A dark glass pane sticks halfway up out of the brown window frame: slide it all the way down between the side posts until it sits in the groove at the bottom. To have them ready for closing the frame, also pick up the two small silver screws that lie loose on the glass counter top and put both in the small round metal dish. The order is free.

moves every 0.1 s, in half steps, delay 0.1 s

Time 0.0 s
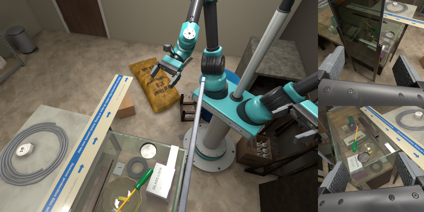C554 R497637383443535426420498560094 L596624318408532477482518597094

hold
R504484491498502502500
R514458475497502507495
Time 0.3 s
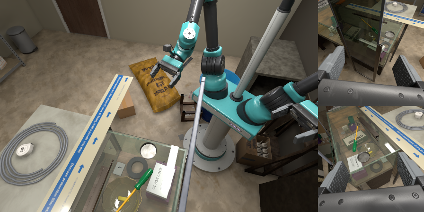C554 R497637383443535426420498560094 L595624318408532477482518597094

R521436460496504511500
R522422453496506511496
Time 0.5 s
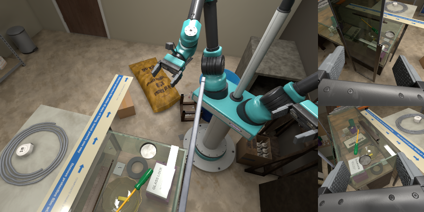C554 R499631380441532426421496561089 L595624318408532477482518597094

R525418451498506509500
R525416451497506507497
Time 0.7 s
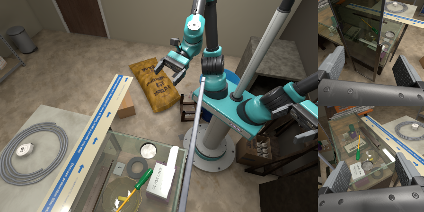C554 R501623375438529427423494563087 L595624318408532477481518597094

R527416446499506504500
R527416448500506502500
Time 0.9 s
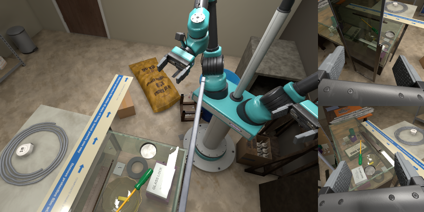C554 R504613369435527429425492565084 L595624318408532477481518597094

R525418451502506500500
R525418449502504498495
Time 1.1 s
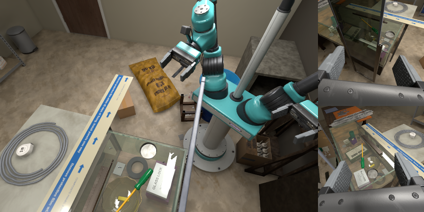C554 R507604363433527430426492567084 L595624318408532477481518597094

R527420448504502497500
R527422450505502495497
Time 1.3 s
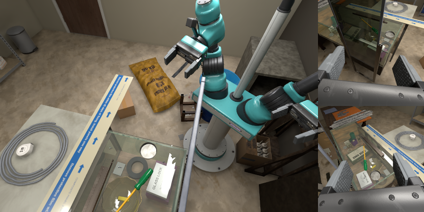C554 R510595357433529432427492568079 L595624318408532477481518597094

R527422450505500493500
R527420448506498491497
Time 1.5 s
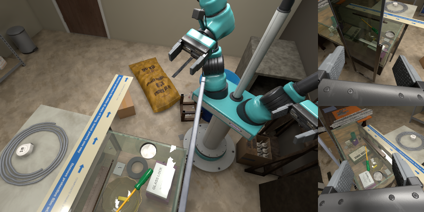C554 R513587352433532433428492569076 L595624318408532477481518597094

R527418446506496489500
R526422444506494489496
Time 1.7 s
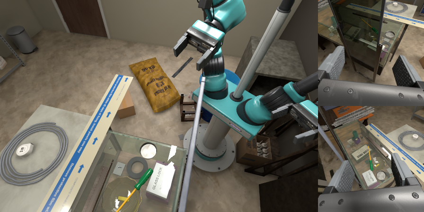C554 R516578346435537433427493568073 L595624318408532477481518597094

R522424441506492489500
R518426434506490487495
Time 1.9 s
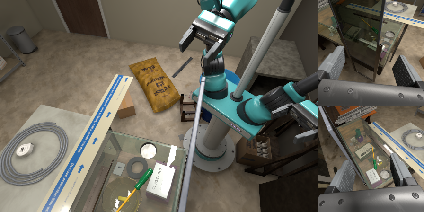C554 R519569340438541433425494566069 L595624318408532476481518597094

R509432427504488487500
R499440419504486487494
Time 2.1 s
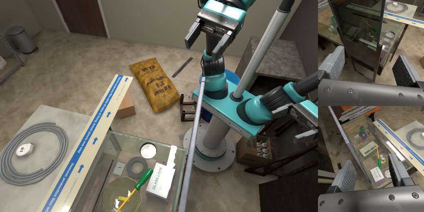C554 R521562333443546432422497563064 L596624318408532476481518597094

R490450414502486489500
R482462416500486490497
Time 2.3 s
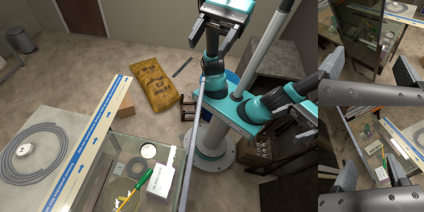C554 R520555324449550429419500558058 L595624318408532476481518597094

R480470426499486492500
R484480446497490496500
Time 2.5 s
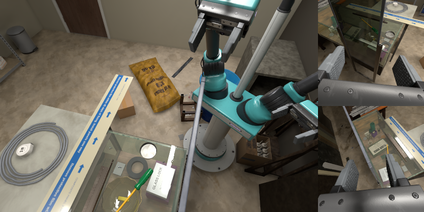C554 R519551315455552427416503554055 L595624318408532476481518597094

R488488470496494499500
R494498487
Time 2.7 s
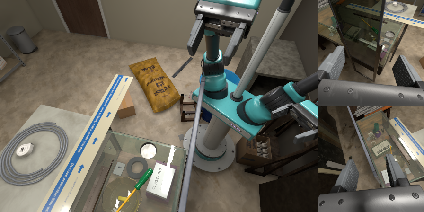C554 R517549310459552425414504551055 L596624318408532477481518597094

R498498498
hold
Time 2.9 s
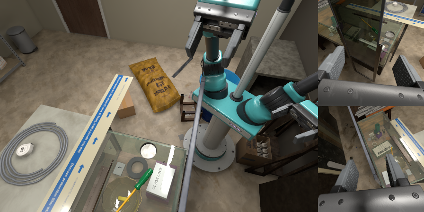C554 R517549309459551424414505550055 L595624318408532477481518597094

R498500500500500500460
R496506489500500500460
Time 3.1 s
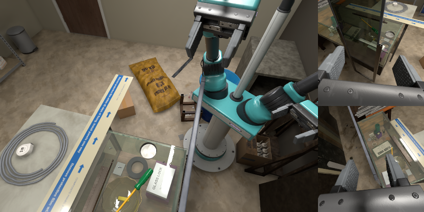C554 R517549309459551424414505550055 L596624318408532477481518597094

R492516469500502500460
R490524459500502500460
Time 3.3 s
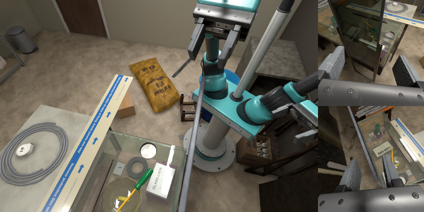C554 R516550307459551424414505550039 L595624318408532477481518597094

R491526461500500500466
R493526475
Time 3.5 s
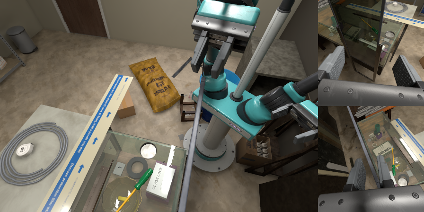C554 R515553303458551425414505551021 L595624318408532477481518597094

R497530486
R499532496
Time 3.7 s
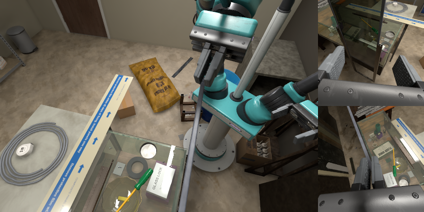C554 R515556300459551425414505550003 L595624318408532477482518597094

R502538498
R502550500504500497500
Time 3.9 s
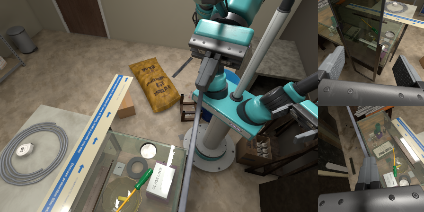C554 R515560300459551424414505550000 L595624318408532477482518597094

R502562500507500495500
R502592487513500494500
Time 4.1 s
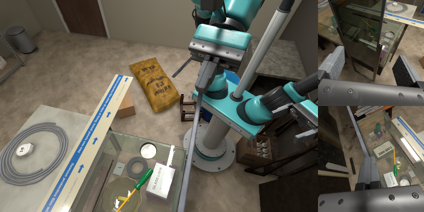C554 R515563301459551424414506551000 L596624318408532477482518597094

R502602489517500493500
R502602489519498490500
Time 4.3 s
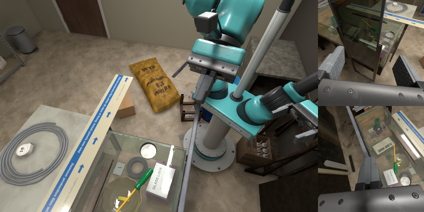C554 R515571301460555426414505551000 L596624318408532477482518597094

R502606489520498488500
R502608489521500490500
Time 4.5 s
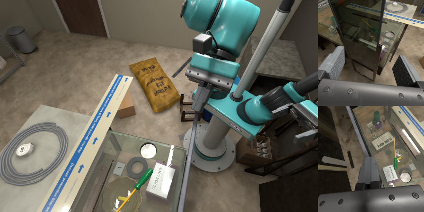C554 R516579300462560429414506551000 L596624318408532477482518597094

R502610489521500490500
R504610489521498490500
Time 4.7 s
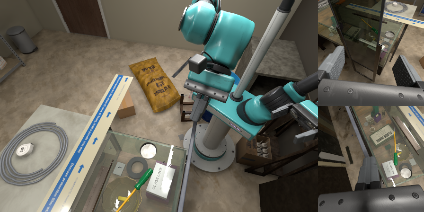C554 R516588300464565433414505551000 L596624318408532477482518597094

R502610489521498490500
R502612489519498490500
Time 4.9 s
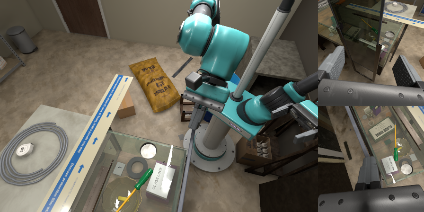C554 R517597300467570436414505551000 L596624318408532477482518597094

R502612489519498490500
R502612489521498490500
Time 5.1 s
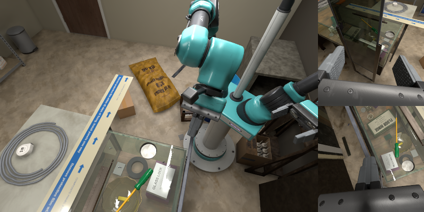C554 R517605299469574440414506551000 L596624318408532477482518597094

R502612489521500490500
R502610491519500490500
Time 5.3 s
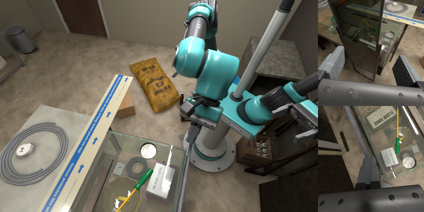C554 R517613299472578444414505551000 L596624318408532477481518597094

R502610491517498491500
R502606491517498493500
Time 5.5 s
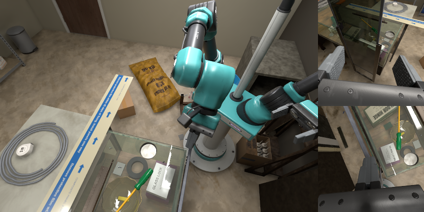C554 R518621299474581448414506551000 L596624318408532477482518597094

R502604491517498493500
R503604493517498493500
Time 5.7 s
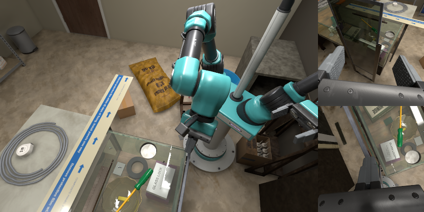C554 R518628298477584451414506551000 L596624318408532477482518597094

R503602493517498493500
R503600493515500493500
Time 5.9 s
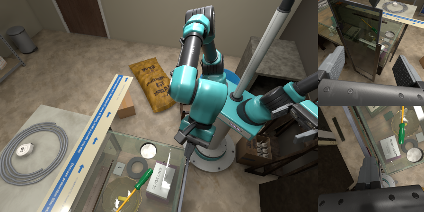C554 R518634298479587455414506551000 L596624318408532477481518597094

R503600493515500493500
R503598495515498493500
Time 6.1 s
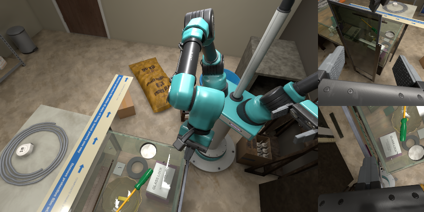C554 R519640298481589458414506551000 L596624318408532477481518597094

R503596495513498494500
R503594495513498494500
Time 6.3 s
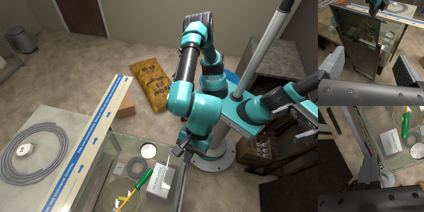C554 R519646298483591462414506551000 L596624318408532477481518597094

R503592495513498496500
R501592496511500496500
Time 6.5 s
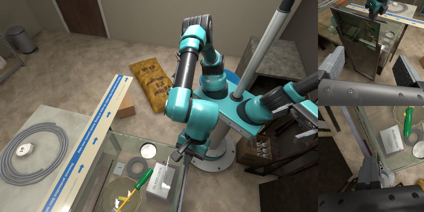C554 R519651297485592464414506551000 L596624318408532477481518597094

R501592496509500496500
R502588498
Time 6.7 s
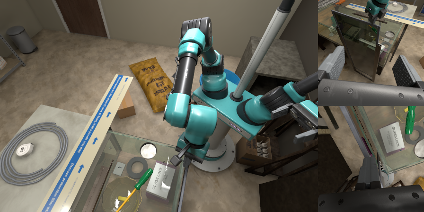C554 R519656297487594467414506551000 L596624318408532477481518597094

R504588497
R504590497
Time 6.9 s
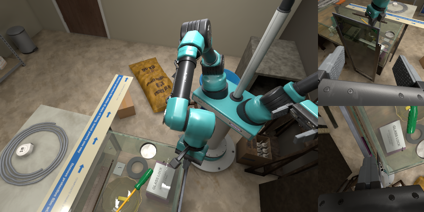C554 R519660297487594468414506551000 L596624318408532477481518597094

R504588497
R504586497
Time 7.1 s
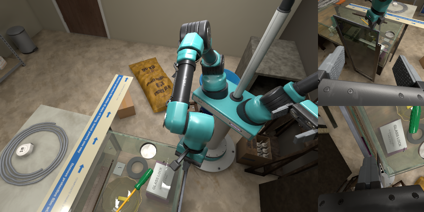C554 R520664297487594468414506551000 L596624318408532477481518597094

R502584498
R502582498
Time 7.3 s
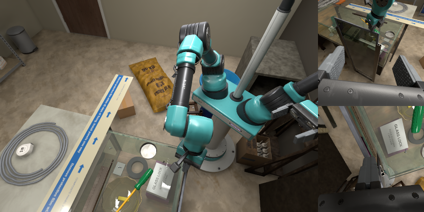C554 R520668297487594468414506551000 L596624318408532477482518597094

R504582497
R504576497
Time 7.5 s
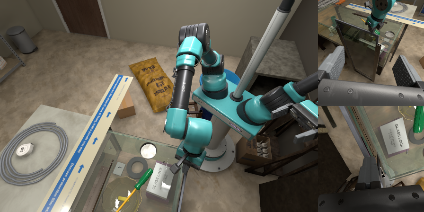C554 R520672297487594468414506551000 L596624318408532477481518597094

hold
R500552500
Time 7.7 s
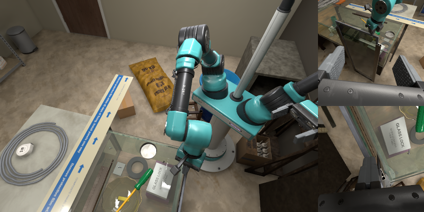C554 R520674297487594468414506551000 L596624318408532477481518597094

hold
hold
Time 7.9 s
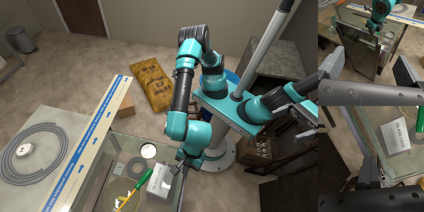C554 R520674297487594468414506551000 L596624318408532477481518597094

R502556498
R502570498
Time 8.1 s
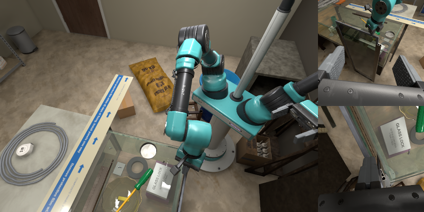C554 R520675297487594468414506551000 L596624318408532477481518597094

R502582498
R502586498
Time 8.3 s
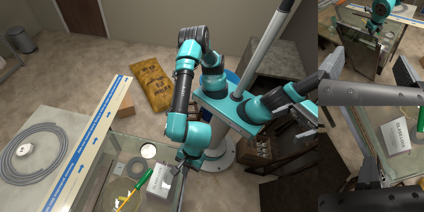C554 R520677297487594468414506551000 L596624318408532477482518597094

R504586499
R504586497
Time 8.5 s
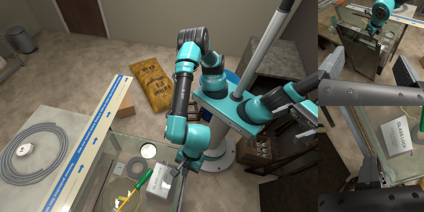C554 R521681297487594468414506551000 L596624318408532477481518597094

R504584497
R502582498
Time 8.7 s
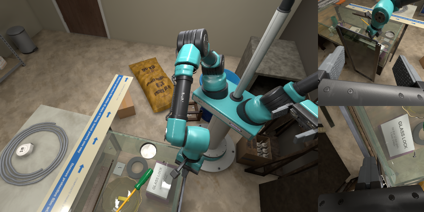C554 R521685297487594468414506551000 L596624318408532477481518597094

R502580500
R504580499
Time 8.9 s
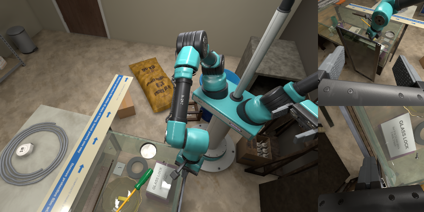C554 R521688297487594468414506551000 L596624318408532477481518597094

R504580497
R504578497
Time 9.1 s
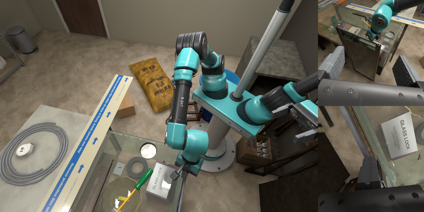C554 R521691297487594468414506551000 L596624318408532477481518597094

R502574498
R502572500
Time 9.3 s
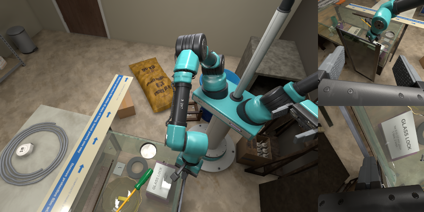C554 R521693297488594468414506551000 L596624318408532477481518597094

R502572498
R502572498
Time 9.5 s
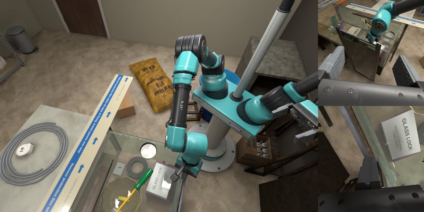C554 R521695297488594468414506551000 L596624318408532477481518597094

R502572498
R502572498
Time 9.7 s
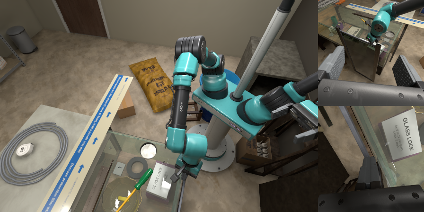C554 R522697297488594468414506551000 L596624318408532477481518597094

R502568498
hold
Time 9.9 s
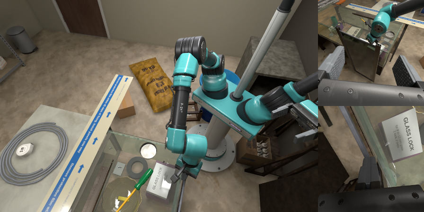C554 R522697296488594468414506551000 L596624318408532477481518597094

hold
R500536500
R500504502502498502510
R491478508499498504507
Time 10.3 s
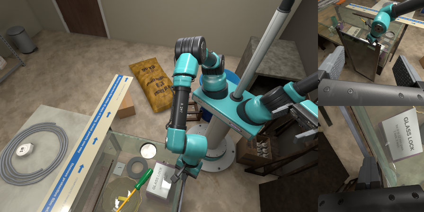C554 R522698296488594469414506551000 L596624318408532477481518597094

R480458514491500508513
R467462522484502511500
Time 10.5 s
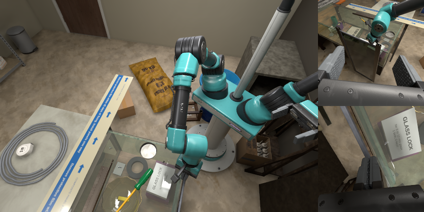C554 R521696297487594469414505551005 L596624318408532477481518597094

R458478528479502516519
R453490531475502519500
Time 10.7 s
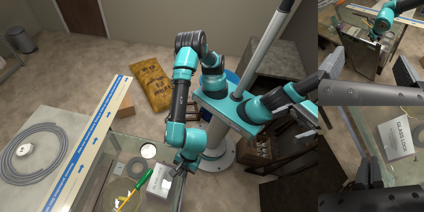C554 R518692300483592464414504551004 L595624318408532477482518597094

R455494533473502519530
R455496533475502519500
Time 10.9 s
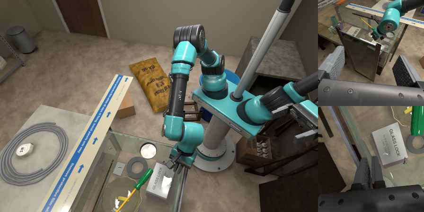C554 R513690303476587456414503551012 L595624318408532477482518597094

R455498533477502518519
R457506532479502516500
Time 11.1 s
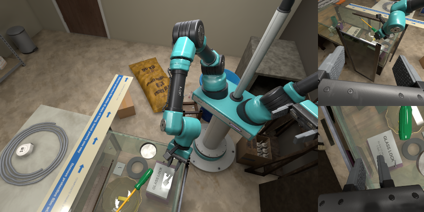C554 R508690307470580448414502552030 L596624318408532477482518597094

R461516530482502513500
R469524522491502508500
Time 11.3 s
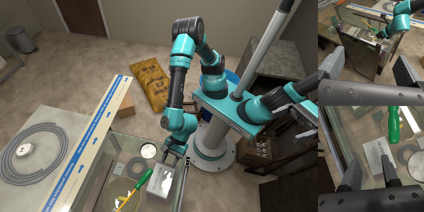C554 R503691310465573441415501552040 L596624318408532477482518597094

R478528514
R489522508
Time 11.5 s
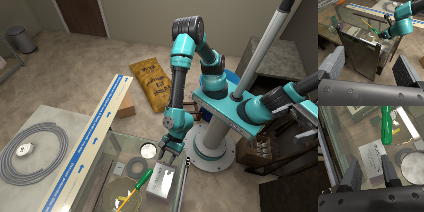C554 R500693313463570439415501552040 L596624318408532477482518597094

hold
hold
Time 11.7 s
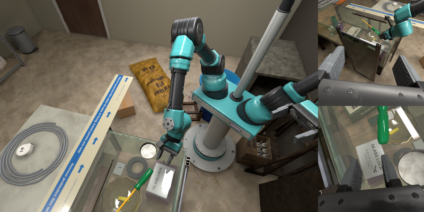C554 R499696314463570439415501552040 L595624318408532477482518597094

hold
R498520498500500502488
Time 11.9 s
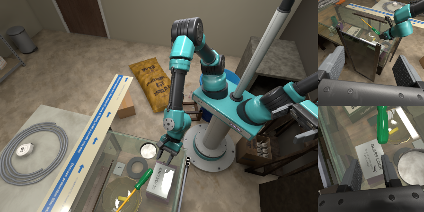C554 R499696314463570439415500552040 L595624318408532477482518597094

R496540499500500502486
R498540498
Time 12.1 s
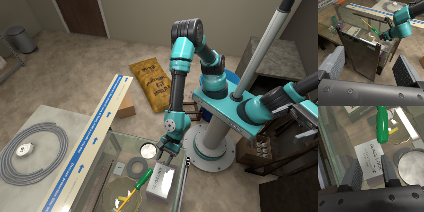C554 R498699314462570439415500552034 L595624318408532477481518597094

R498524500
R500518500
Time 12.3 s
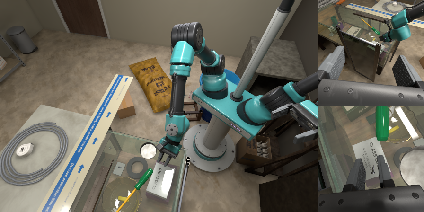C554 R498703314462570439415500552026 L596624318408532477481518597094

R500516500
hold
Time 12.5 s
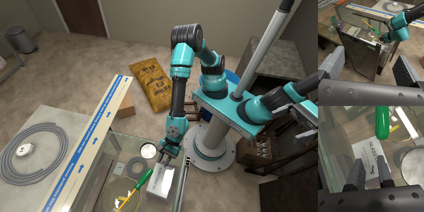C554 R498704314462570439415500552026 L596624318408532477482518597094

R500510500500500500474
hold
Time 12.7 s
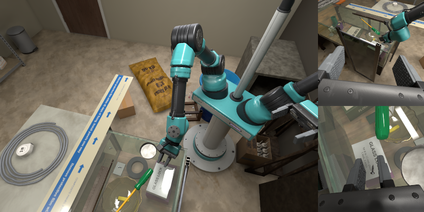C554 R498704314462569439415500553026 L596624318408532477482518597094

hold
hold
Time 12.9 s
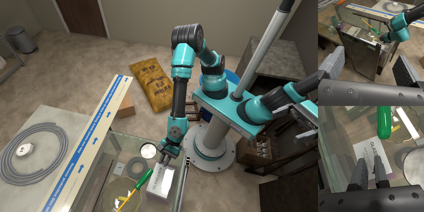C554 R499704313462569438415500552011 L596624318408532477481518597094

R496510501
hold
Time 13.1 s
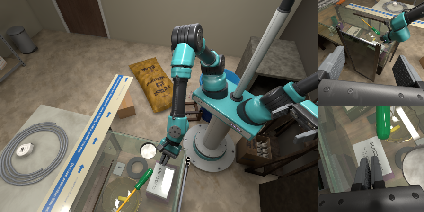C554 R498704314462569438415500552007 L596624318408532477481518597094

R498498500
R498478500
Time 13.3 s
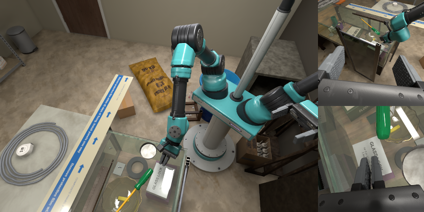C554 R498704314462569438415500552006 L595624318408532477482518597094

R498460500
R500456500
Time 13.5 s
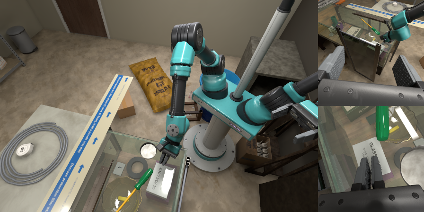C554 R498701314462569439415500553006 L595624318408532477482518597094

R500470500
hold
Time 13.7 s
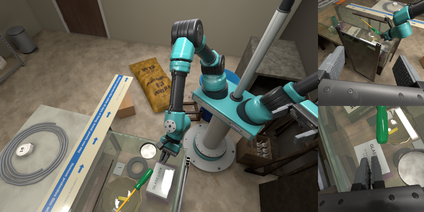C554 R498697314462569439415500553006 L596624318408532477482518597094

hold
R500500500
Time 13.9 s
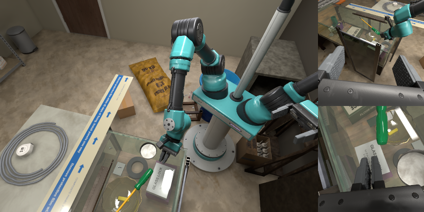C554 R498696314462569439415500552006 L596624318408532477481518597094

hold
R489494506500502500500
R471484518500504500500
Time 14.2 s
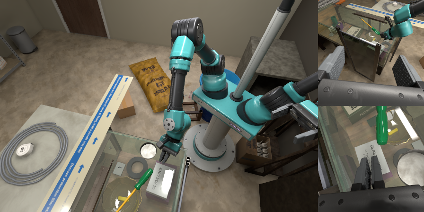C554 R498696314462569439415500552006 L596624318408532477481518597094

R449482532496510503500
R431490543493518505500
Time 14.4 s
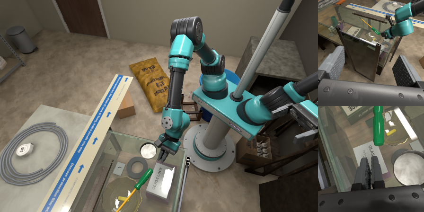C554 R495694315461569439416500554006 L595624318408532477482518597094

R425500546493520505500
R429512544494518503500
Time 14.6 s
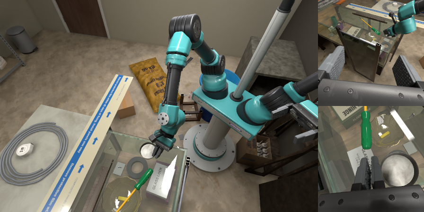C554 R488693320456567440419500559006 L596624318408532477482518597094

R449522532496512503500
R471532518
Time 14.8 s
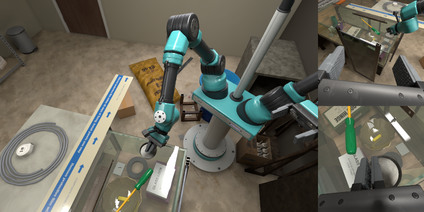C554 R480694325452565442423500564006 L596624318408532477482518597094

R489534506
R496532503
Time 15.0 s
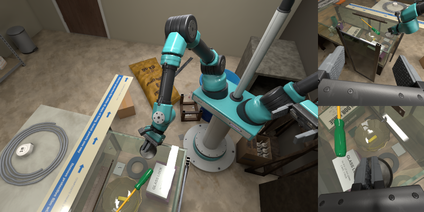C554 R477697327450564442425500566006 L596624318408532477481518597094

R500522500
R500510500
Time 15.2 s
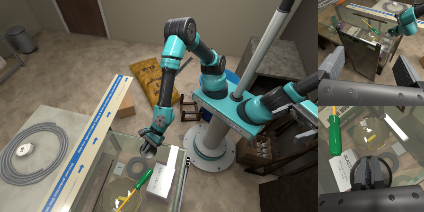C554 R476701327450564442425500566006 L595624318408532477481518597094

hold
hold
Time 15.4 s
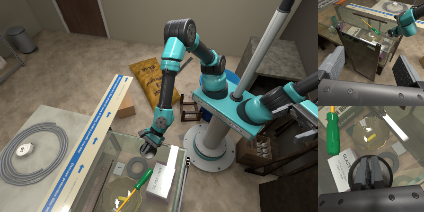C554 R476702327450564442425500566006 L595624318408532477482518597094

R500500500500500500514
R500494498500500500515
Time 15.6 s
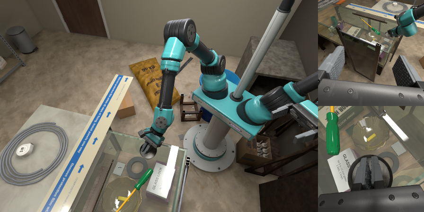C554 R476702327450564442425500566006 L595624318408532477482518597094

R491470494
R477450488500502500504
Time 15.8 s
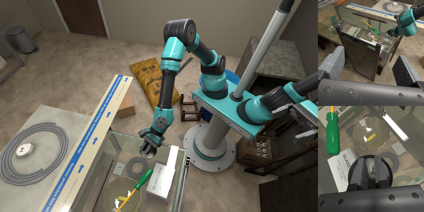C554 R476702327450564442425500566021 L595624318408532477482518597094

R468458483500512500500
R466478480500524500500
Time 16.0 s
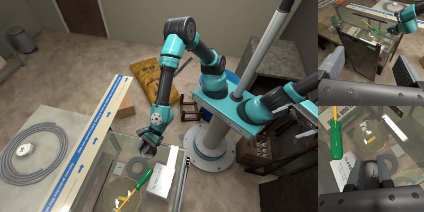C554 R474696326449564443425500566025 L595624318408532477482518597094

R464490480500532500500
R467494484500534500505
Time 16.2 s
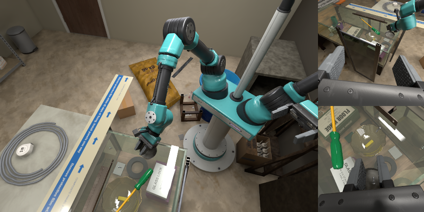C554 R470694324444565448431500573025 L596624318408532477481518597094

R467498484500536500500
R467498484500538500503
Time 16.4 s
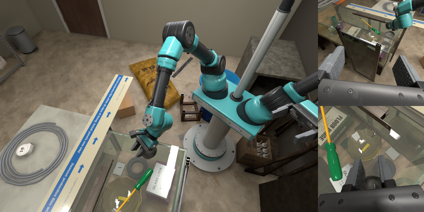C554 R466693322438565455441500581030 L595624318408532477481518597094

R465500484500538500500
R467500486498536500500
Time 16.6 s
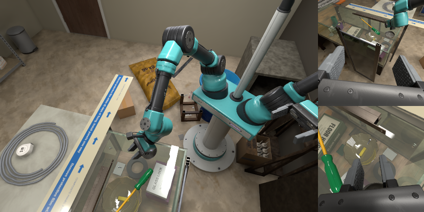C554 R462693320432565465453500589033 L595624318408532477481518597094

R467500486498538502500
R467500486500538502505
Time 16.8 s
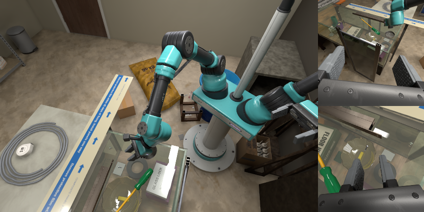C554 R459693319428565474466500594033 L595624318408532477481518597094

R467500484500536500500
R469500485500536500500
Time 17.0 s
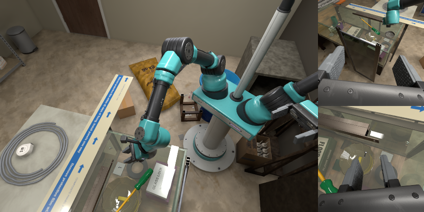C554 R455693317425564485480500598038 L596624318408532477481518597094

R471502485500534500500
R471506485500530502500
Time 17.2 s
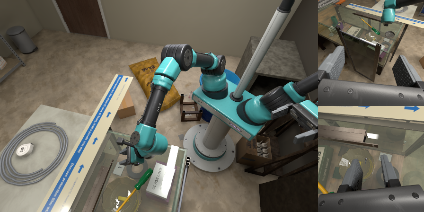C554 R451693316424564495494500600038 L596624318408532477481518597094

R468510483500518502500
R470516481500506500503
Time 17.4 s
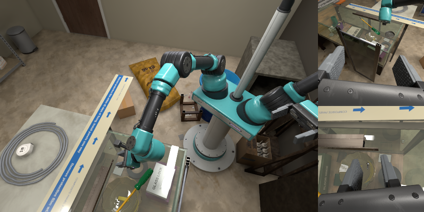C554 R448693314423564504505500600038 L596624318408532477481518597094

R482510489
R493504495
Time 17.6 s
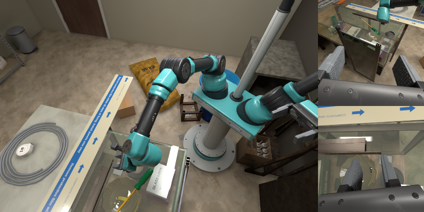C554 R445695312424564507508500600038 L595624318408532477481518597094

hold
hold
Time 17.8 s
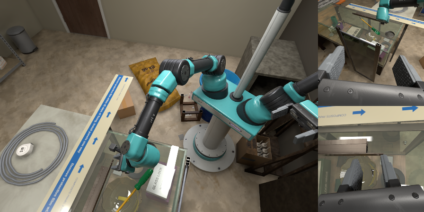C554 R444695312424564507508500600038 L596624318408532477481518597094

R502500500
hold
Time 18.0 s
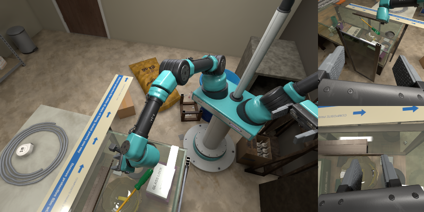C554 R444696312424564506508500600041 L596624318408532477481518597094

hold
hold
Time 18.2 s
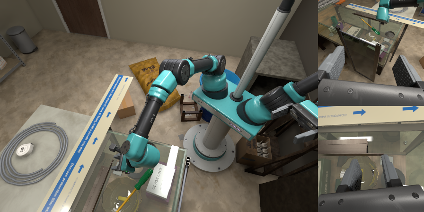C554 R444696311424564506508500600041 L595624318408532477481518597094

R498522498500500500488
R493540497498500500486
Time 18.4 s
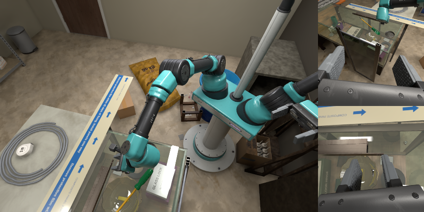C554 R444696311424564506508500600040 L596624318408532477482518597094

R493542497
R498524498
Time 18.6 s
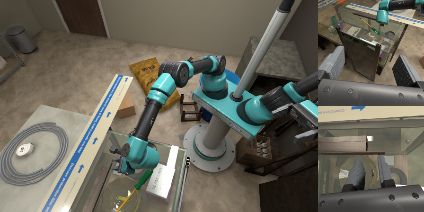C554 R443701311424564506508500600027 L595624318408532477482518597094

R500520498
R500516500
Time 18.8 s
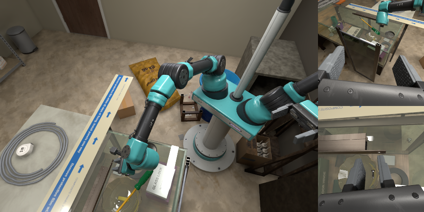C554 R443703311424564506508500600027 L595624318408532477482518597094

hold
hold
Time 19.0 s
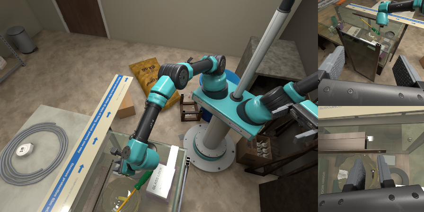C554 R443704311423564506508501600026 L596624318408532477481518597094

R500508500500500500474
hold
hold
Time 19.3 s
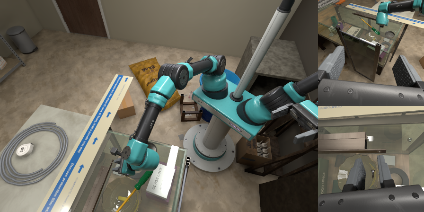C554 R443704311423564506508500600024 L596624318408532477482518597094

hold
R500508498
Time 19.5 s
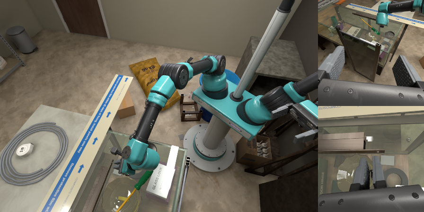C554 R443704311423564506508500600008 L595624318408532477482518597094

hold
R500496498
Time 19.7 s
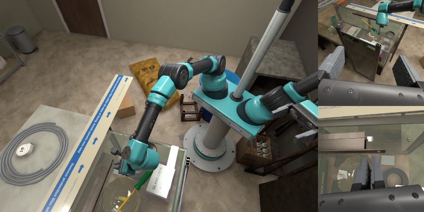C554 R443704311423564506508500600007 L596624318408532477481518597094

R500476498
R500458500
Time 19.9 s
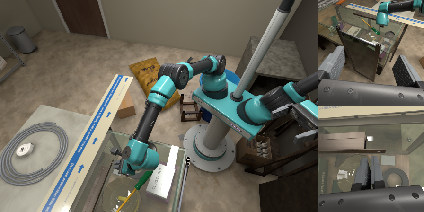C554 R444704311423564506508500600007 L596624318408532477481518597094

R500458502
R500468500
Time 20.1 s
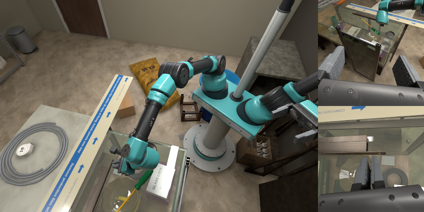C554 R443700311423564506508501600007 L596624318408532477481518597094

hold
hold
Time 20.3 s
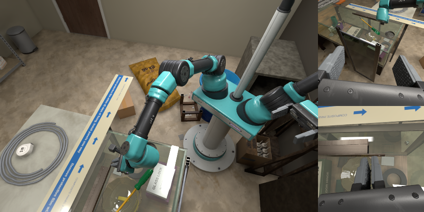C554 R443696311423564506508501600007 L595624318408532477482518597094

hold
R525490514
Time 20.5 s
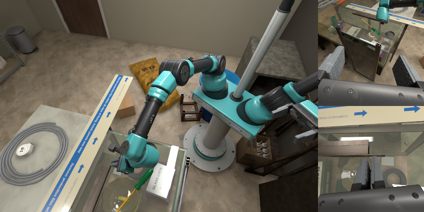C554 R443696311423564506508501600007 L595624318408532477482518597094

R552480527
R574480537
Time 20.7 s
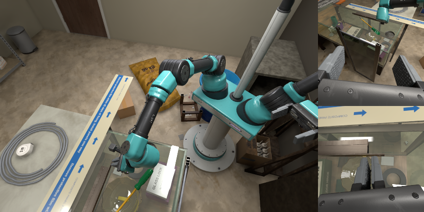C554 R445695312423564506508500600007 L595624318408532477482518597094

R584496546
R590500548502500498500
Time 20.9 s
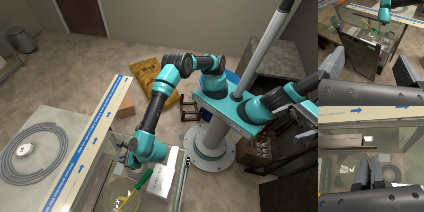C554 R453693316423564505508501600007 L595624318408532477482518597094

R592502548
R588508545
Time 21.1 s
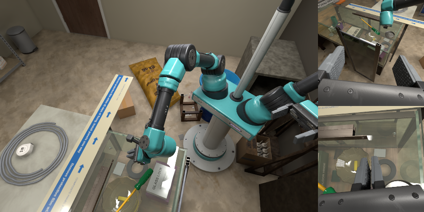C554 R463693321423564505507500600007 L595624318408532477482518597094

R581516542
R556528530
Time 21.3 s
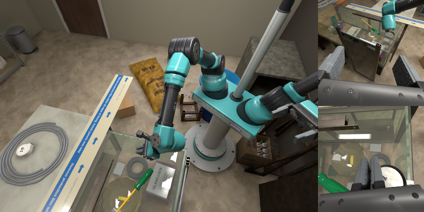C554 R472693326423564505507500600007 L596624318408532477482518597094

R532534519
R514536508
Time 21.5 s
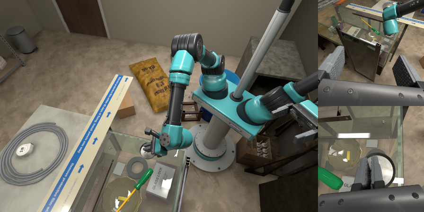C554 R479696329424564506507500600007 L596624318408532477482518597094

R505532503
R500520500
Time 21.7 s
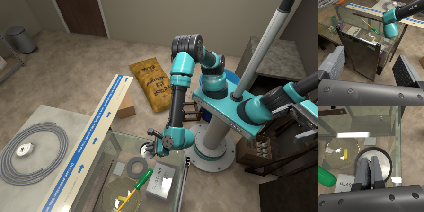C554 R481700330424564506508500600007 L596624318408532477482518597094

hold
hold
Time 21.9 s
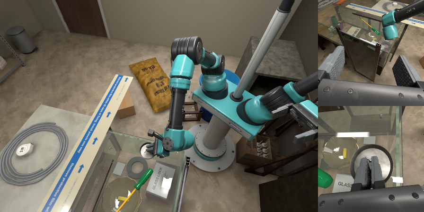C554 R481702330424564506508500600007 L595624318408532477482518597094

R500500500
R500500500500500500513
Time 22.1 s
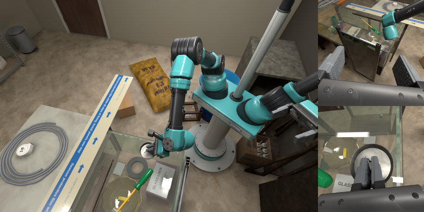C554 R481702330424565506508500600007 L596624318408532477482518597094

hold
R500494500500500500517
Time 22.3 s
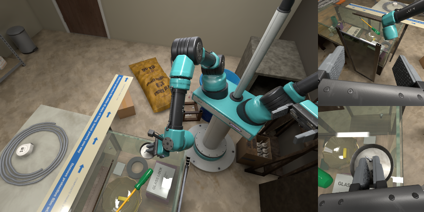C554 R481702330424565506508500600015 L595624318408532477482518597094

R500470500
R503442504500500500524
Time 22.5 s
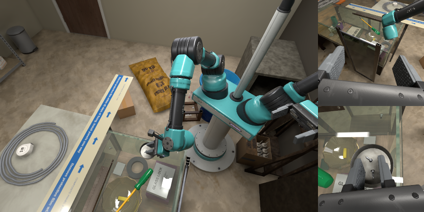C554 R481701330424565506508500600028 L595624318408532477482518597094

R508420513
R516414521500500500540
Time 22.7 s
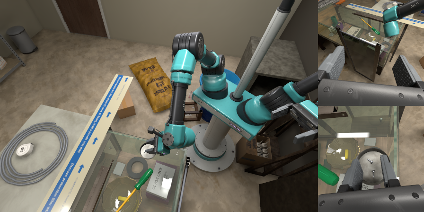C554 R482693331424565506508500600041 L595624318408532477482518597094

R522416529
R522422531500500500533
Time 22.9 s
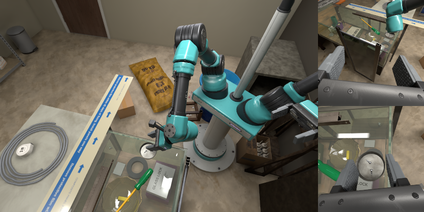C554 R484684334424564506508500600059 L595624318408532477482518597094

R517440525
R511458518
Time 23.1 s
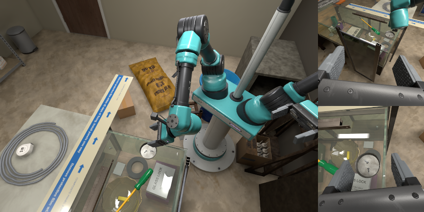C554 R486676337424564506508500600077 L595624318408532477482518597094

R505480507
hold
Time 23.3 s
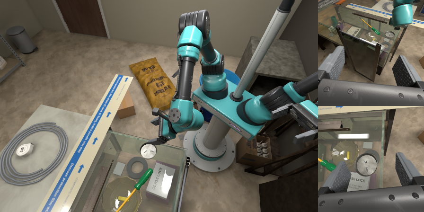C554 R487672338424564506507500600088 L595624318408532477482518597094

R500500500
hold
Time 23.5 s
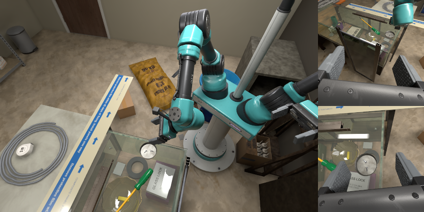C554 R487672338424564506508500600088 L595624318408532477482518597094

hold
hold
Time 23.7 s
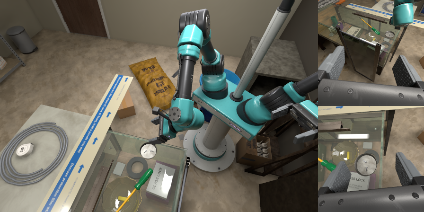C554 R487672338424564506508500600088 L595624318408532477482518597094

hold
hold
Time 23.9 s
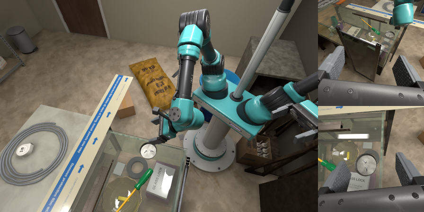C554 R487672338424564506508500600088 L595624318408532477482518597094

hold
hold
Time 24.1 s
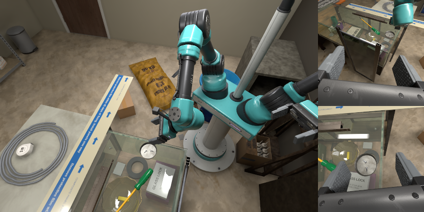C554 R487672338424564506508500600088 L595624318408532477482518597094

done
